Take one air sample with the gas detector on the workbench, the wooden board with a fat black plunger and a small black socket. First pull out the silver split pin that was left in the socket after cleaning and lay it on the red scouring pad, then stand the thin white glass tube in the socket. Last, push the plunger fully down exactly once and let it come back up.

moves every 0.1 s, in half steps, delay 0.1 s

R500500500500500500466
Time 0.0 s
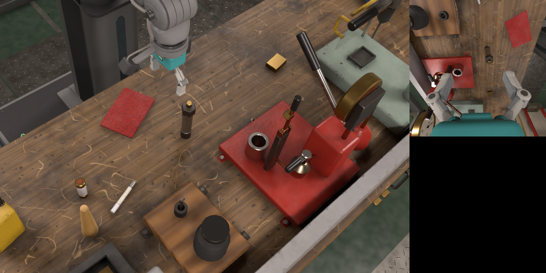C556 R500681405500600500434500575070e484633424

R500500496496494498500
R502500490494482495500
R503498484488472492500
R506498478483462490500
R505496476478456490500
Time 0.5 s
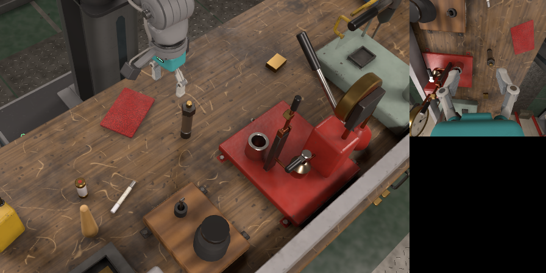C556 R501681402506599492421510560044e482633424

R505492474476452491500
R506490472472452494500
R507488470471452495500
R507486470470452497500
R506484472468452498500
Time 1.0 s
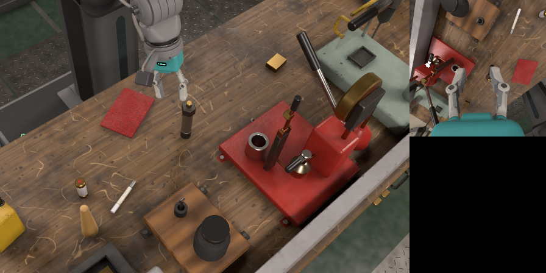C556 R503679394520594472404525514036e478633426

R506482472467452500500
R506480472466454502500
R507478470465456504500
R506476472464458506500
R505476474464460507500
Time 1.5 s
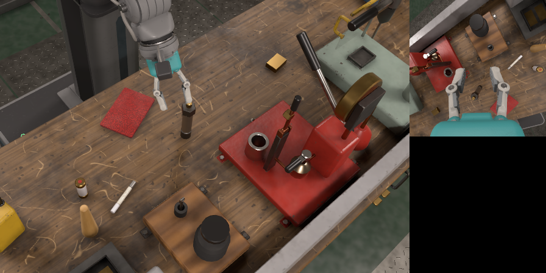C556 R505673386534583455408518465036e473633427

R506476478465466508500
R506480483472474507500
R504484486480480504500
R502488490486486502500
R501492494490492502500
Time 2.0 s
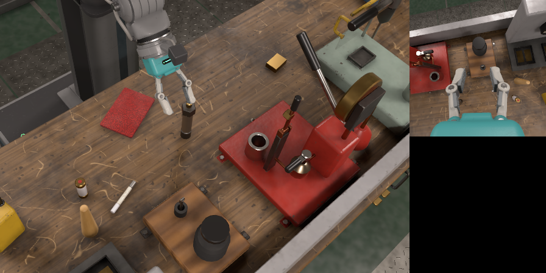C556 R506668381541573445419502442036e471633427

R500496496495496502500
hold
hold
hold
R499502502
R500508500
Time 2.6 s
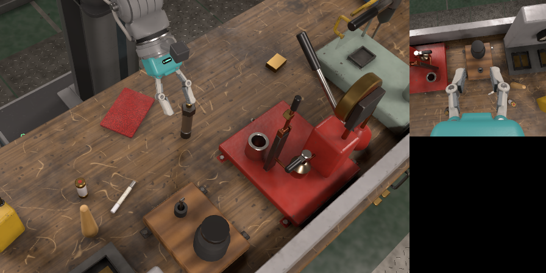C556 R506668381541572444420500440036e471633427

R500516500e500516500
R500524500e500524500
R500530500e500530500
R500538500e500536500
R500544500e501542498
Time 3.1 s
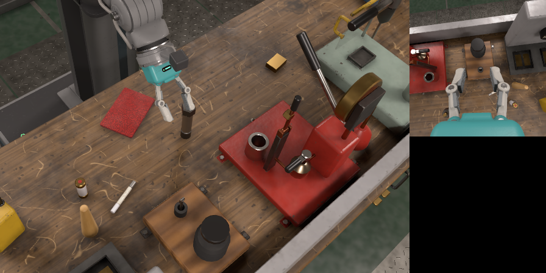C556 R506675381541572444420500440036e471640427

R500552500e501544498
R500556500e504544495
R500554500e502544496
R500554500e501544498
R500550500e500542500
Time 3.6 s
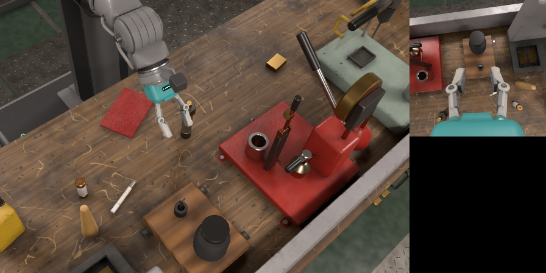C556 R506688381541573446420500440036e471653427

R500550500e500544500
R500552500e500544500
R500552500e501542498
R500552500e500544500
R498552499e500544500
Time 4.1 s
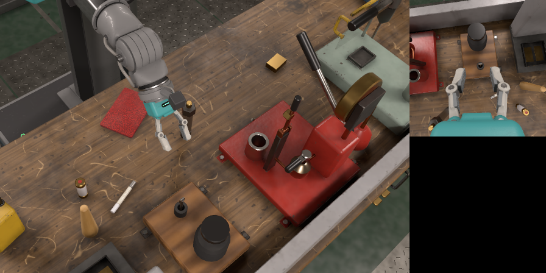C556 R506701381541573446420500440036e471665427

R498552499e500544500
R500550500e499544502
R500550500e499542502
R499550502e500542500
R500550500e500544500
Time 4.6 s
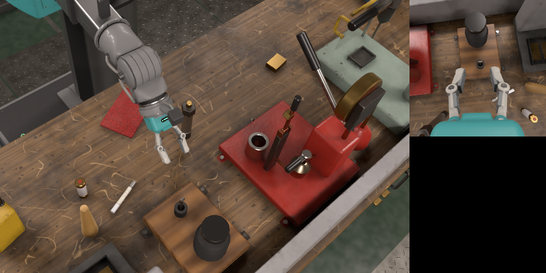C556 R506713381541573445420500440036e471678427

R500550500e500544500
R500552500e501544498
R500550500e500542500
R500552500e501542498
R500550500e500542500
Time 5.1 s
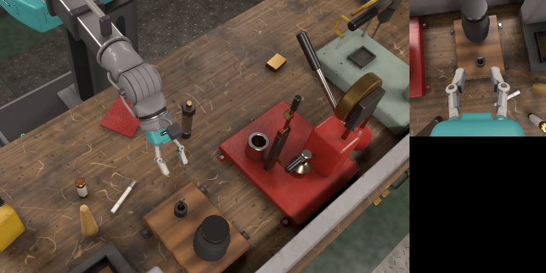C556 R506726381541573445420500440036e471690427

R500552500e500544500
R500550500e500544500
R500550500e500544500
R500550500e500542500
R500550500e500544500
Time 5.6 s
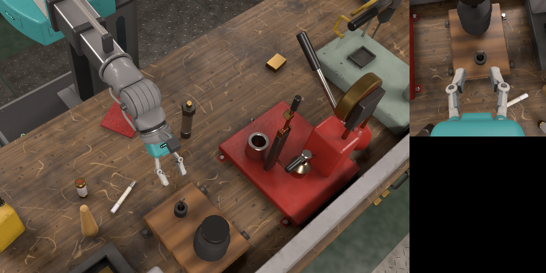C556 R506738381541573445420500440036e471703427

R500548500e499544502
R500540500e497542503
R497532501e497536503
R497522501e497522501
R500510500e500512500
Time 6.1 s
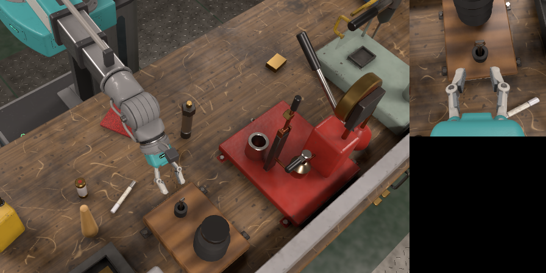C556 R506748381541572444420500440036e471713427

hold
R500500500
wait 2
R507498490498500499500
R513496477496500498500
R519496469496500498500
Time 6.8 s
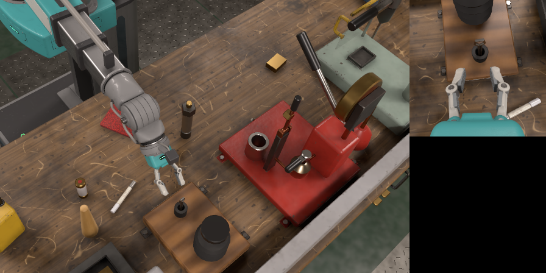C556 R507748379542571444420500440036e472713425

R519494469497500497500
R516494474497500497500
R511496481
R505498489498500499500
hold
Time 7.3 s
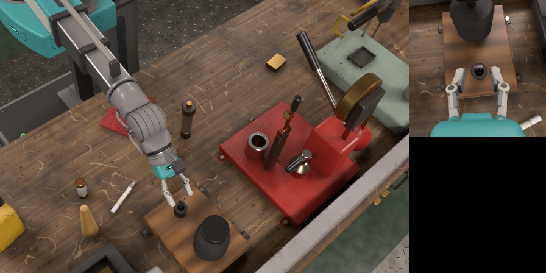C556 R511747373543569442420500440036e475713420

hold
R500500500500500500464
hold
hold
hold
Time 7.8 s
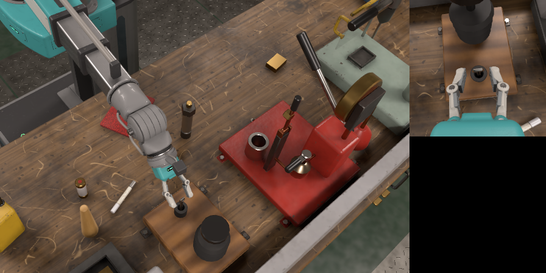C556 R511747372543569442420500440029e475713420

hold
hold
hold
hold
hold
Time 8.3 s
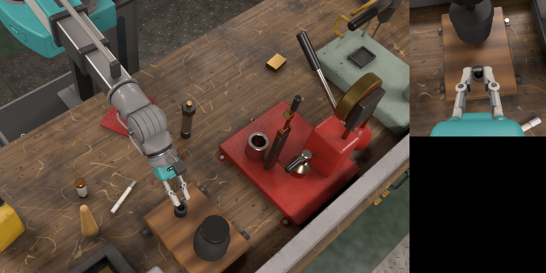C556 R511747372543569442420500440015e475713420

hold
R500496500
R500484500e500484500
R500466500e499468502
R499452502e499458502
R499444502e497456505
R500442500e496456505
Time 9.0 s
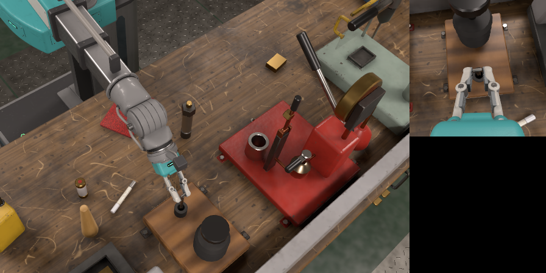C556 R511739373543569442420500440015e475704421

R501446498e499456502
R500450500e500458500
R500456500e501458498
R500470500e502466496
hold
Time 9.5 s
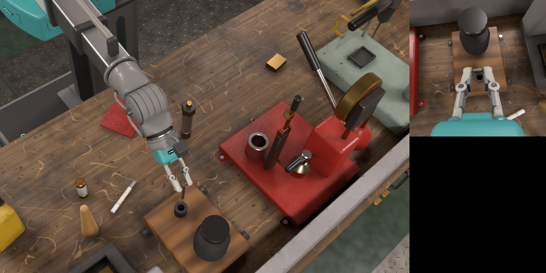C556 R511727372543569442420500440015e475693420

hold
hold
hold
R491500514509502491500
R484500530518504480500
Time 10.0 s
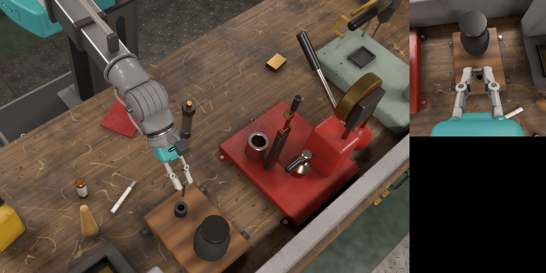C556 R511726373544569443420501440015e474693421

R475500544526504472500
R471502553536504470500
R468502560544506467500
R463502565549508470500
R463502566554508474500
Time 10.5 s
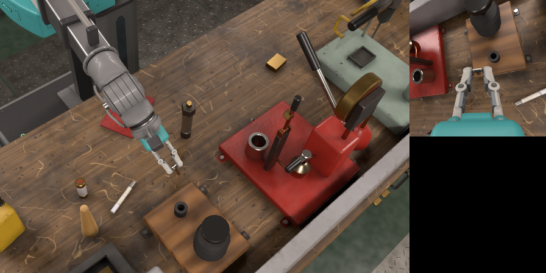C556 R504727386560570462422541452015e459693426

R463502565557508478500
R463502566558508485500
R463502566559508492500
R463502566559508496500
R463502566561508502500
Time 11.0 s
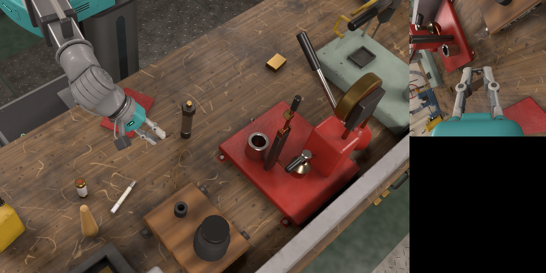C556 R494728405570571495428569489015e446693429

R462502568559508510500
R460502567557508515500
R460504567556510522500
R460504567554510525500
R460504567552510531500
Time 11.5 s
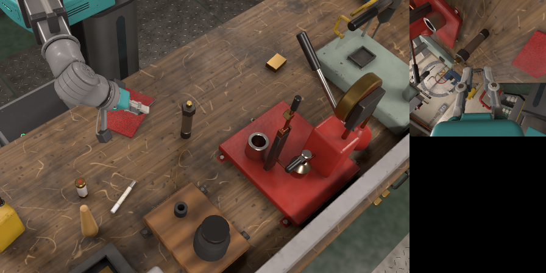C556 R483728424562573529422554531015e441693432

R459502565548510535500
R463502560540508538500
R467502551531508537500
R475502539523506531500
R482500529516504523500
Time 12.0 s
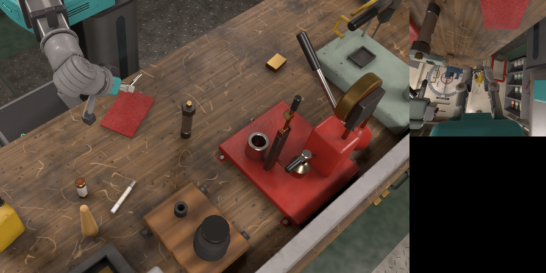C556 R473728440543574552416512552015e441692437

R489500519511502514500
R492500512507502510500
R496502505
hold
hold
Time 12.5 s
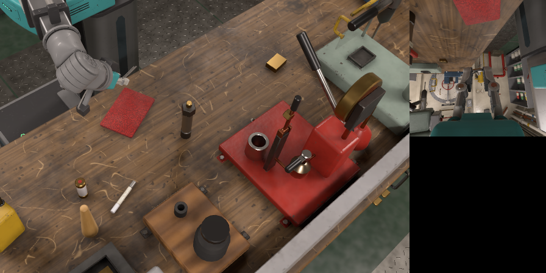C556 R471729444537574556416500554015e441692438

R497504501
R497514501e499514502
R500526500e500526500
R501538498e502536501
R500548500e501542503
R500558500e502544505
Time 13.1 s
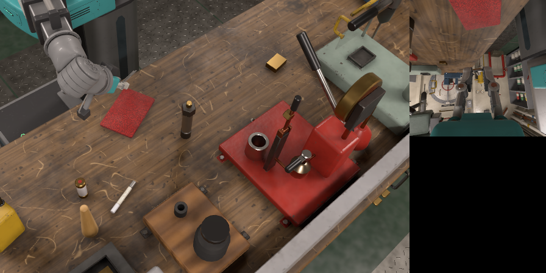C556 R471735444536574556416500554015e441700438

R500558500e502544505
R500552500e501542503
R500552500e500544500
R500552500e500544500
R500552500e500542500
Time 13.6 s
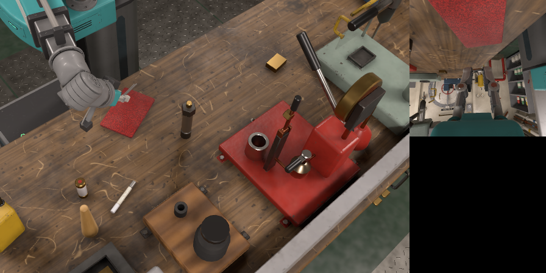C556 R471748444536575555416500554015e441713439

R500550500e500542500
R500550500e500544500
R500552500e500542500
R500548500e500544500
R500536500e497542497
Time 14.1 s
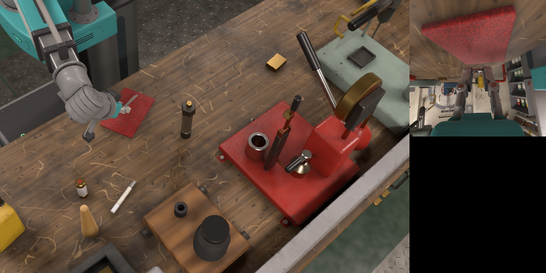C556 R471761444536575555416500554015e441725438

R500522500e497526497
hold
hold
hold
hold
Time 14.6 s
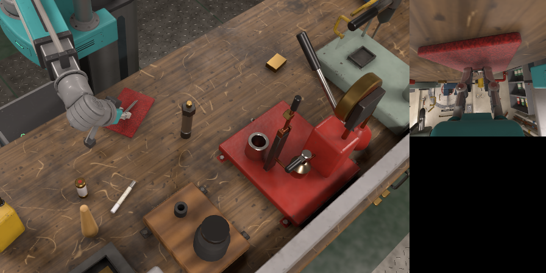C556 R471765444537574556416500554015e441729438

hold
R500502500497500501500
R500504500497500503500
R500506500497500503500
R500506500495500502500
R499506502495500502500
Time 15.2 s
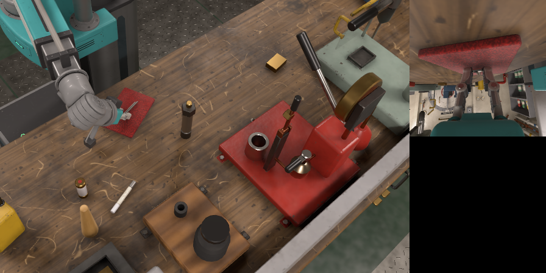C556 R471766444535576554416500554015e442729439

R500504500497500503500
R500504500496500505500
R500500500500500500500
hold
hold
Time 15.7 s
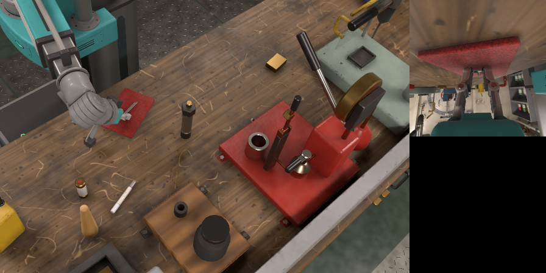C556 R471766444535577553416500554015e442729440

hold
hold
hold
R500502500499500502521
hold
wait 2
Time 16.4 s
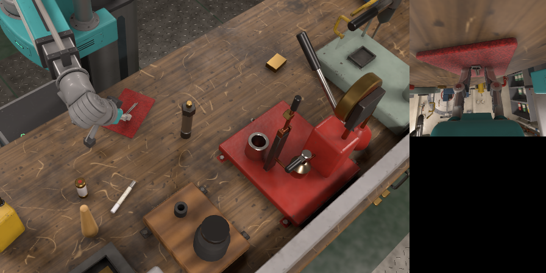C556 R471767444534578553416500554027e442729440

hold
hold
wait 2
R500496500
R500484500e500484500
R500466500e500468500
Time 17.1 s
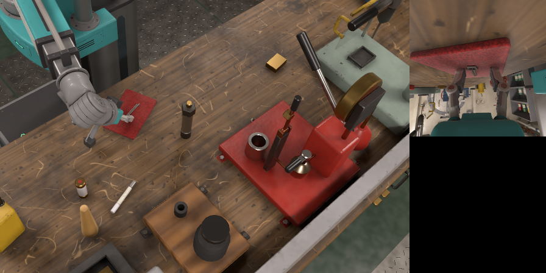C556 R471766444534578553416500554036e442727440

R500454500e500458500
R500448500e498454499
R500450500e498456499
R500458500e501456503
R500474500e501472503
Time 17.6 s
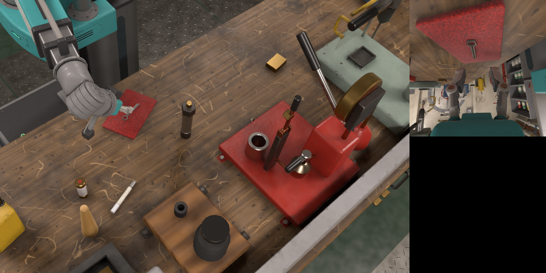C556 R471754444534577553416500554036e442715440

hold
R500500500
hold
hold
R502506492491490496500
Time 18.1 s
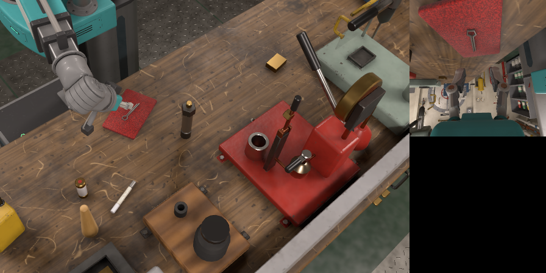C556 R471752444534578553416500554036e442714440

R502512481481480493500
R504516473475470493500
R504518469470462493500
R505520465468456492500
R504520462466452493500
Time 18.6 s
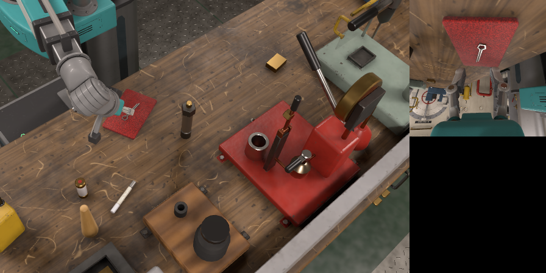C556 R472756438526586544405514529036e447714437

R504520462468450494500
R504516462469448496500
R504516462470446499500
R504512462471446500500
R506510463473446501500
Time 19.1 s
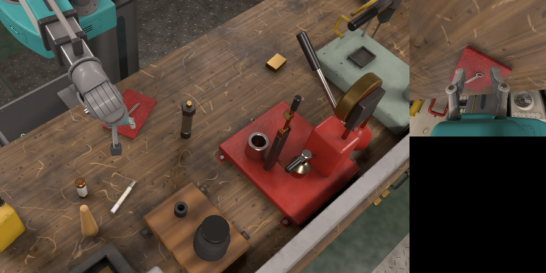C556 R473761427512596526405519475036e454714435

R506508463476444504500
R503508464478444505500
R503506464479444508500
R503502464478442510500
R505500465480442510500
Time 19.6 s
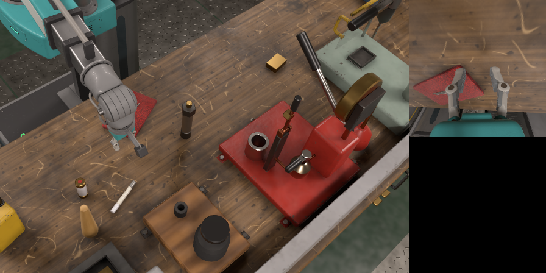C556 R474763417498600507431504427036e461714434

R505498465483444512500
R506498463484444515500
R505496465485444517500
R503492464486442520500
R503490464488444521500
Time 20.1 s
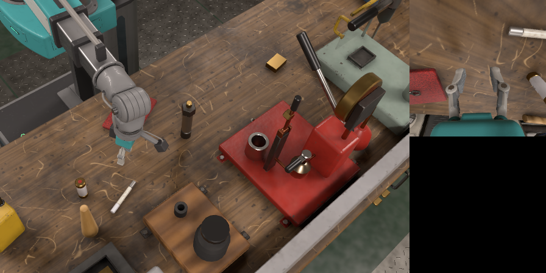C556 R475762407486598487480484403036e468714433

R505488465488444521500
R504486467489444524500
R504486467490446526500
R505486465493446530500
R504482467493448530500
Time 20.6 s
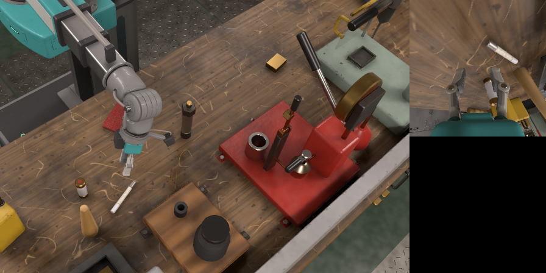C556 R477759397476591467536477409036e473714432

R503480466495448531500
R504480467494450532500
R505482469495456531500
R503482475496462527500
R502484481498470523500
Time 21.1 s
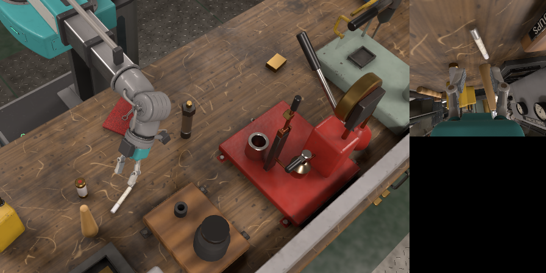C556 R478754388469581450577490437036e477714431

R502488486499478517500
R502494490499486511500
R499496493498492508500
R499496497498496504500
hold
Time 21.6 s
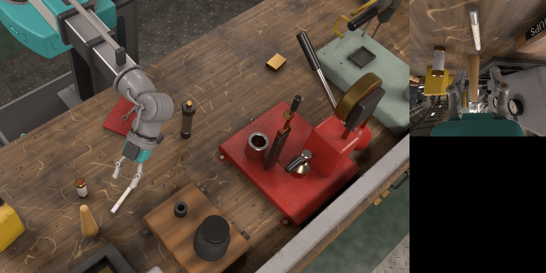C556 R478751385468577445587501450036e478714431

R500500500
hold
hold
R500510500e500510500
R500526500e500526500
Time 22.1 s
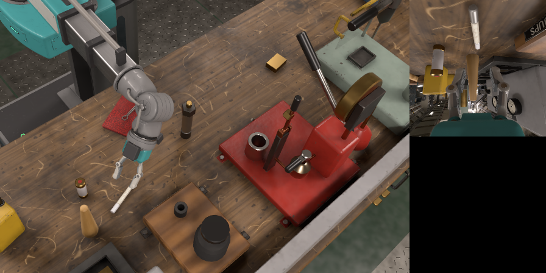C556 R478751385468577444587500450036e478714431

R500542500e498538499
R500550500e499544497
R500554500e497544497
R500552500e499544497
R500544500e500542500
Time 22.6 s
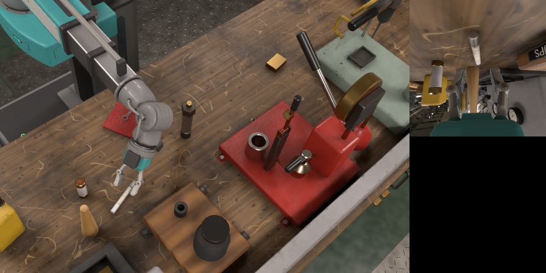C556 R478763385468578445587500450036e477726430

R500528500e501532503
hold
hold
hold
hold
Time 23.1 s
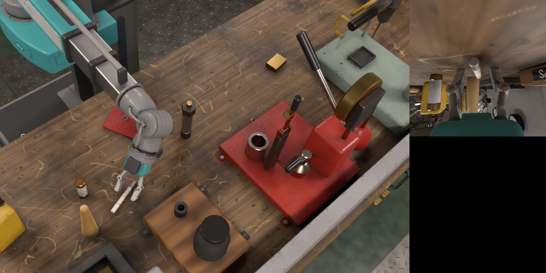C556 R478768385468577444587500450036e478730431

R495498496500498500500
R491498491500498500472
R492498494500498500500
hold
hold
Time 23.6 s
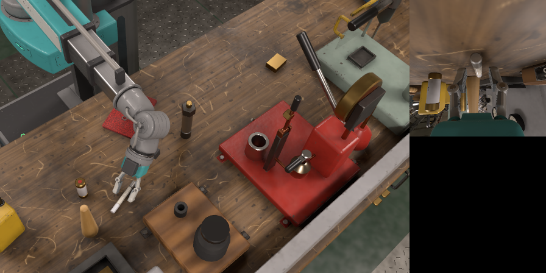C556 R477768384469576444587500452026e476730430

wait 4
R500500500500500500497
R500500500500500500497
R500500500500500500497
R500500500500500500497
R500500500500500500497
R500500500500500500497
R500500500500500500497
R500500500500500500497
R500500500500500500497
R500500500500500500497
R500498500500500500497
R500490500500500500497e500492500
R500476500500500500497e500476500
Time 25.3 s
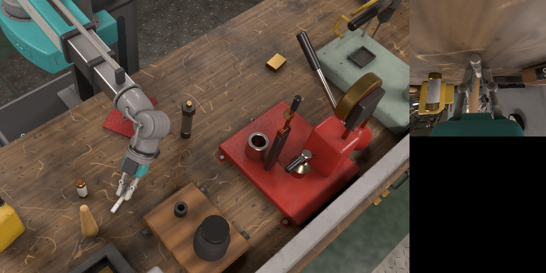C556 R477768384469576444588500452010e476730430

R500460500500500500497e502464501
R500448500500500500497e503456503
R500442500500500500497e503456503
R500444500501500498497e503456503
R500446500e501456503
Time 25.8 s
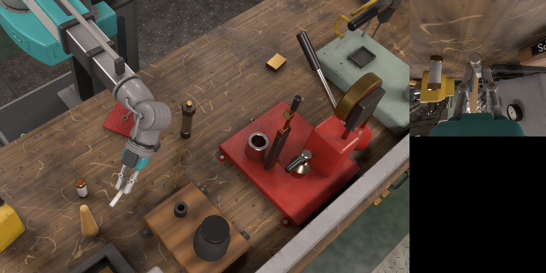C556 R477756384468575442588500452010e477718431

R500450500e500458500
R500452500e501456498
R500460500e498458495
R500476500e500474496
hold
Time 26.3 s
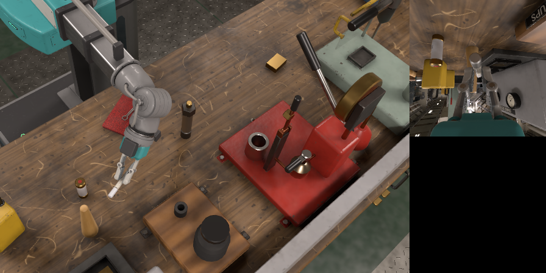C556 R477745384469576443587500452010e476707430

hold
R505500498495506491500
R513498495489514482500
R519498493483520470500
R524496491480524462500
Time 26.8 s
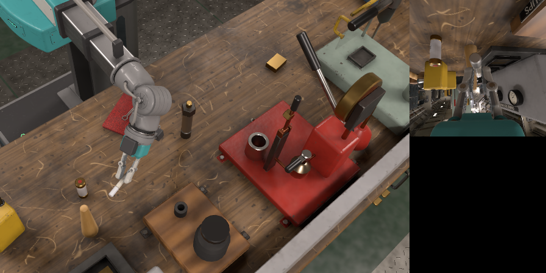C556 R479744383472576441583489446010e477707431

R527496490480528458500
R528496491482530454500
R528496491482530450500
R528494491484528449500
R529494489489528448500
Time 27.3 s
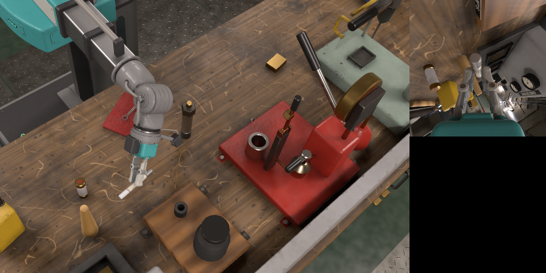C556 R487743381488573433552447433010e476708432

R527494488491528447500
R527494490494526446500
R528496491497526446500
R530496492499526445500
R530496492504526444500
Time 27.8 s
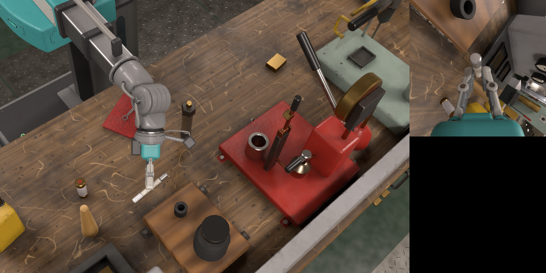C556 R495742378507571430501429429010e475707431

R528494491506526445500
R528494491510526445500
R528494491512524446500
R527494490515522448500
R527494490518522447500
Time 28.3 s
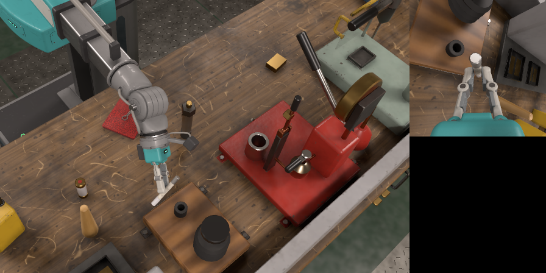C556 R503741376526568431450448430010e474707428

R528494493520522448500
R525494494521520455500
R522494495520518461500
R516496494516512470500
R512496497514508480500
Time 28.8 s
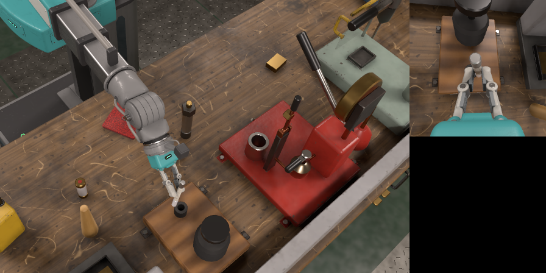C556 R510739374542565437423489437010e473707423

R508498497509506486500
R505498498506504492500
hold
hold
hold
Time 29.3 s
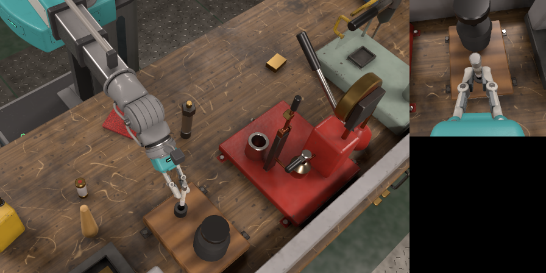C556 R511739373546565439420500440010e474707422

hold
hold
R500500500501500498500
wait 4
R500502500
R500504500
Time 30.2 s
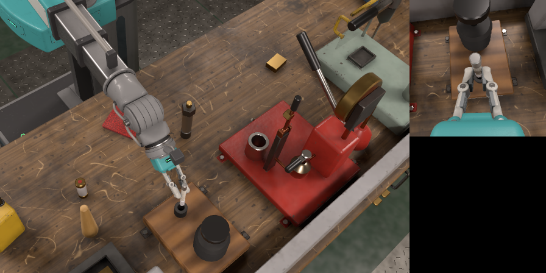C556 R511739373547565440420501440010e473707422

R500504500
R498504499
R498506499
R500506500
R500506500e502506501
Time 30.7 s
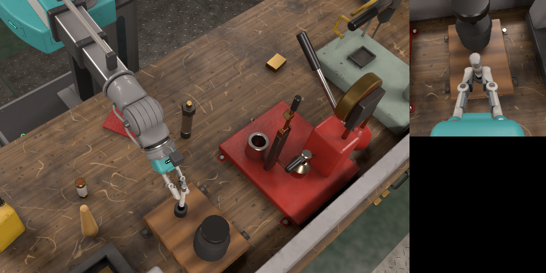C556 R511740373547565440420501440010e473709422

R500508500e501510503
R500510500e501510503
R500508500e501510503
R500508500e502510501
R500510500e502510501
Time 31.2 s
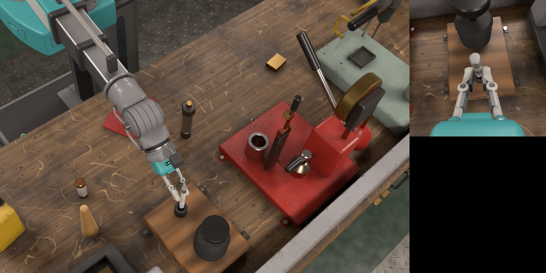C556 R511743373547565440420501440010e473711422

R500510500e501510503
R500510500e499510502
R500510500e499510502
R500510500e499510502
R500508500e499510502
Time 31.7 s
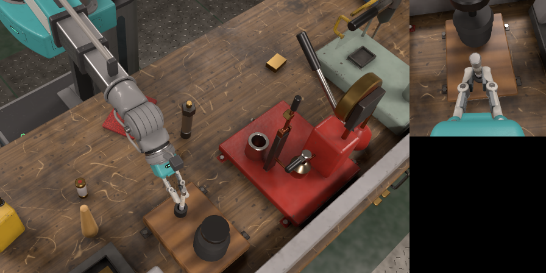C556 R511746373547565440420501440010e473714422

R500508500e499510502
R500508500e499510502
R498508499e499510502
R498508499e499508502
R500506500e501508503
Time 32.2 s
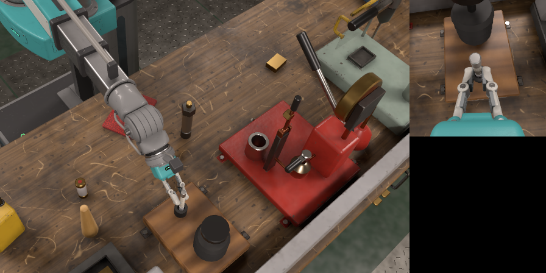C556 R511748373547565440420501440010e473716422

R500506500e501506503
R499504502500500500497e501506503
R500504500e501504503
R500502500500500500497e502504501
R500500500
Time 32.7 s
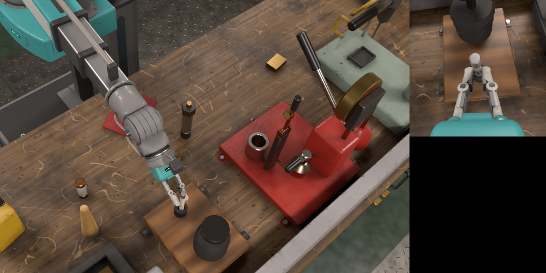C556 R511749373547564439420501440010e473718422

hold
R500500500500500500497
R500500500500500500497
hold
R500500500502500501525
hold
R500500500500500500500
hold
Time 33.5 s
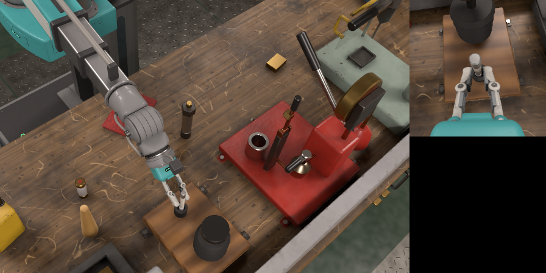C556 R511749373546565440420501440023e473717422

hold
hold
hold
hold
hold
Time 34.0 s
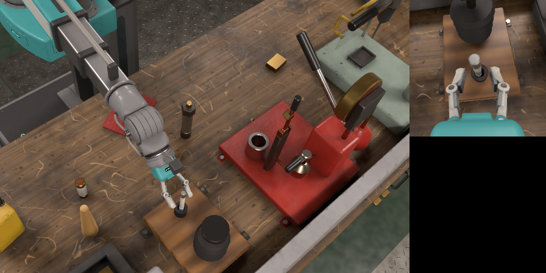C556 R511749373546565440420501440036e473717422

hold
hold
hold
hold
hold
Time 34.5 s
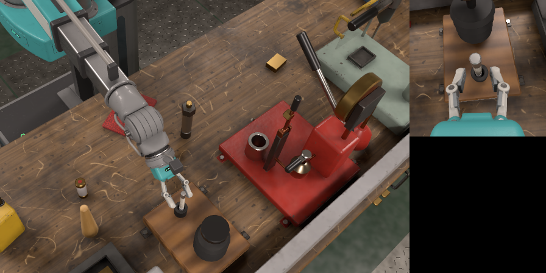C556 R511749373546565440420501440036e473717422

R500496500
R500486500e500486500
R500470500e500472500
R500456500e499460502
R500444500e497456503
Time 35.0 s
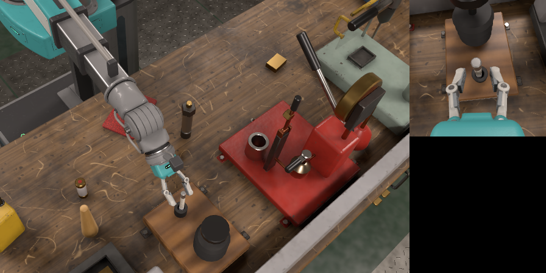C556 R511743373547565439420501440036e473712422

R500442500e496456505
R498446499e497456503
R498448499e497458501
R500450500e500456500
R500454500e503456499
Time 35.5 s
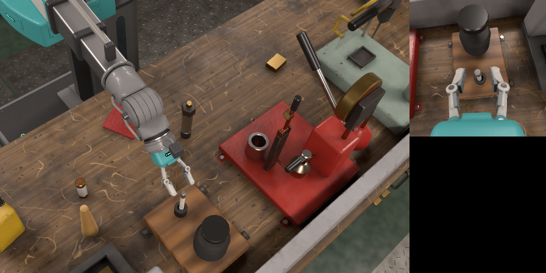C556 R511730373547563439420501440036e473699422

R500464500e503458497
R500480500e501478498
hold
hold
hold
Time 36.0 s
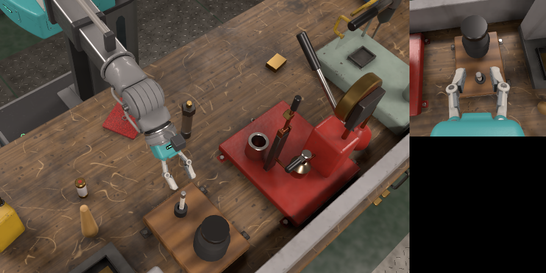C556 R511725373546565440420501440036e473694422

hold
R514504484504506502464
R529510465506514505500
R544514448507520508500
R550516439510524507500
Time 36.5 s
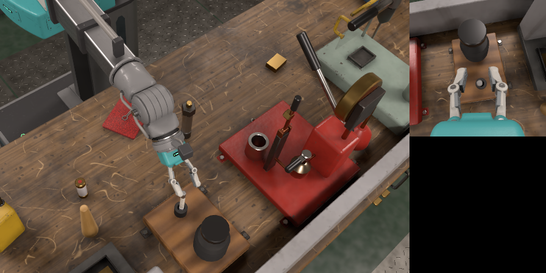C556 R517727366539568438415501447025e482694416

R551516438512526508500
R547516440512524508500
R539512454509518504500
R529508467507514503500
R518504480504510502500
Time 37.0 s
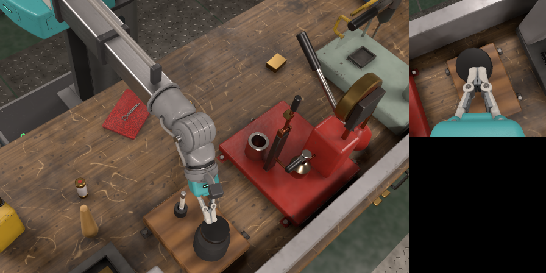C556 R528731352523576439406500465000e501694400

R510502487502506501500
R505502494
hold
hold
hold
R500504500
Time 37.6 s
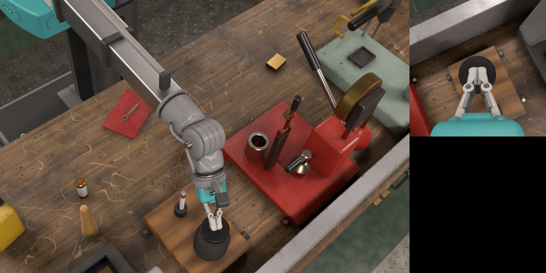C556 R530731350521577439405500468000e503694398

R500516500e500516500
R500532500e500532500
R500540500e500538500
R500538500e500534500
R500524500e500520500
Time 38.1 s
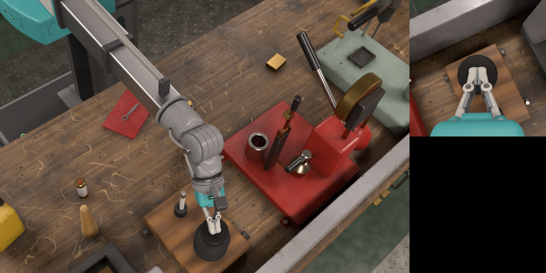C556 R530738350521576438405500468000e503702398

hold
hold
hold
hold
R500510500505500503500
R500512500507500503500
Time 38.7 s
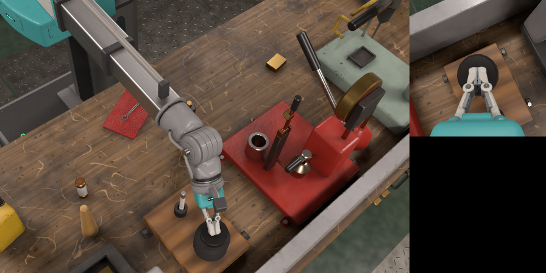C556 R530739350521576438405500467000e504702399

R501514498509500504500
R501514498510500502500
R501514498510500502500
R500514500509500504500
hold
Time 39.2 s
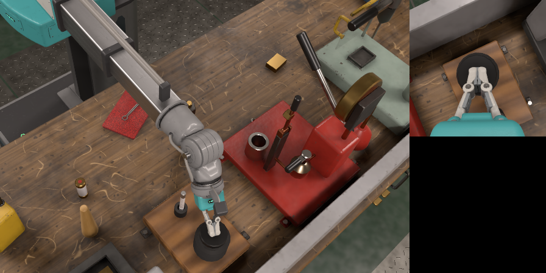C556 R530740350520579442405500467000e504702397

R500512500507502503500
R500512500509502504500
R500512500
R500514500508500502500
R498514499510500502500
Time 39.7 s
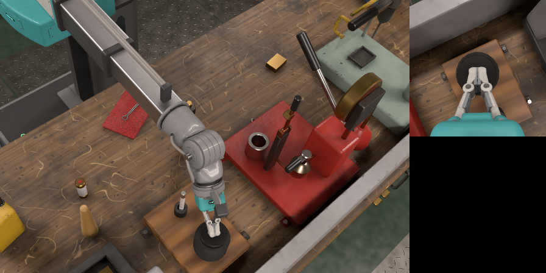C556 R530740350520580443405500468000e505702396

R503506495499500502500
R503506495500500500500
hold
hold
hold
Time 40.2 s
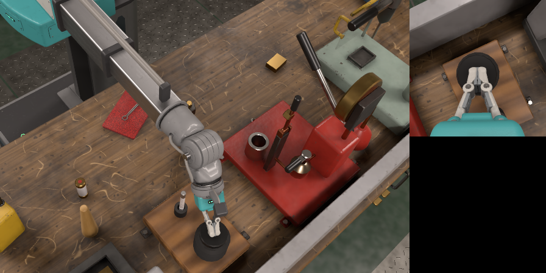C556 R530740350521579442405501468000e504702396

hold
R503506495
R503494495e503486493
R503478495e503470493
R503462495e502460496
R503452495e503456499
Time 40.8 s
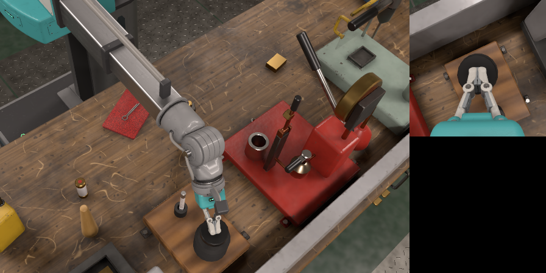C556 R530735350520579443405501468000e504697396

R503446495e502456501
R503446495e503456499
R500448500e503456499
R500458500e502456496
R500474500e502470496
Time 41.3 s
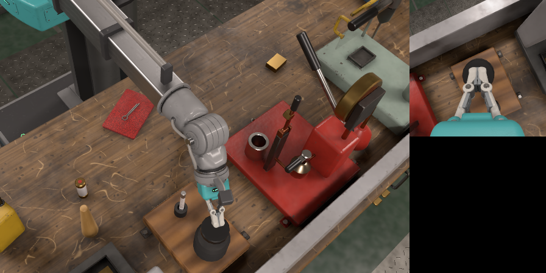C556 R530723349520580443405501468000e504684396

hold
hold
hold
hold
R500500520500500500540
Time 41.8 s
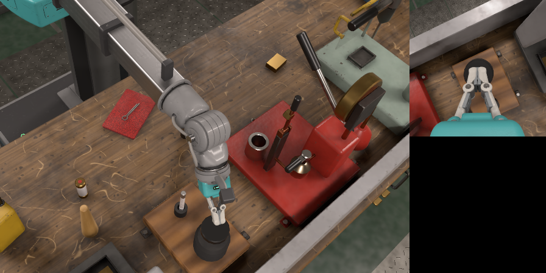C556 R530722349520580443405501468000e504683396

R500500542500500500540
R499500564500500500540
R496500575500500500540
R496500584500500500540
R499500588500500500540
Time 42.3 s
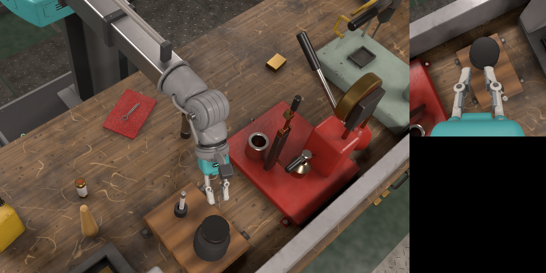C556 R530722367520580443405501468028e503683412

R499500583500500500540
R498500572500500500534
R499500555
R499500541
R499500526
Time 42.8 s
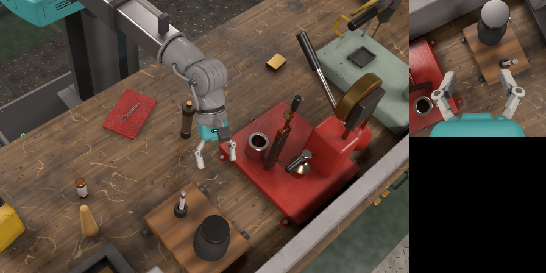C556 R530722385520580443405501468069e502683429

R499500517
R501500507
hold
R500500500
hold
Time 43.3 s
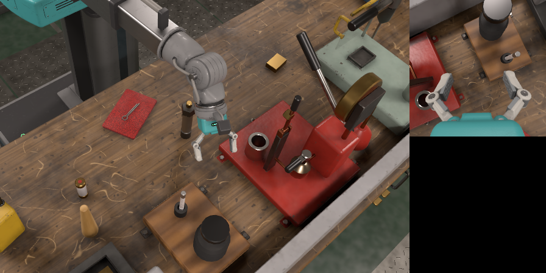C556 R530722387520580444405501468070e502683431

hold
hold
hold
hold
hold
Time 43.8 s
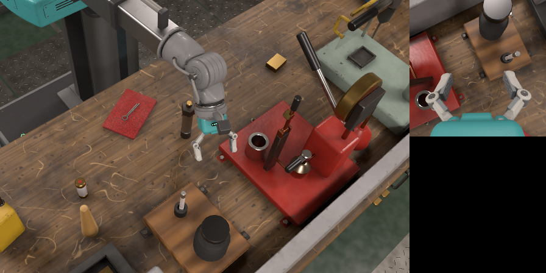C556 R530722387520580444405501468070e502683431

done
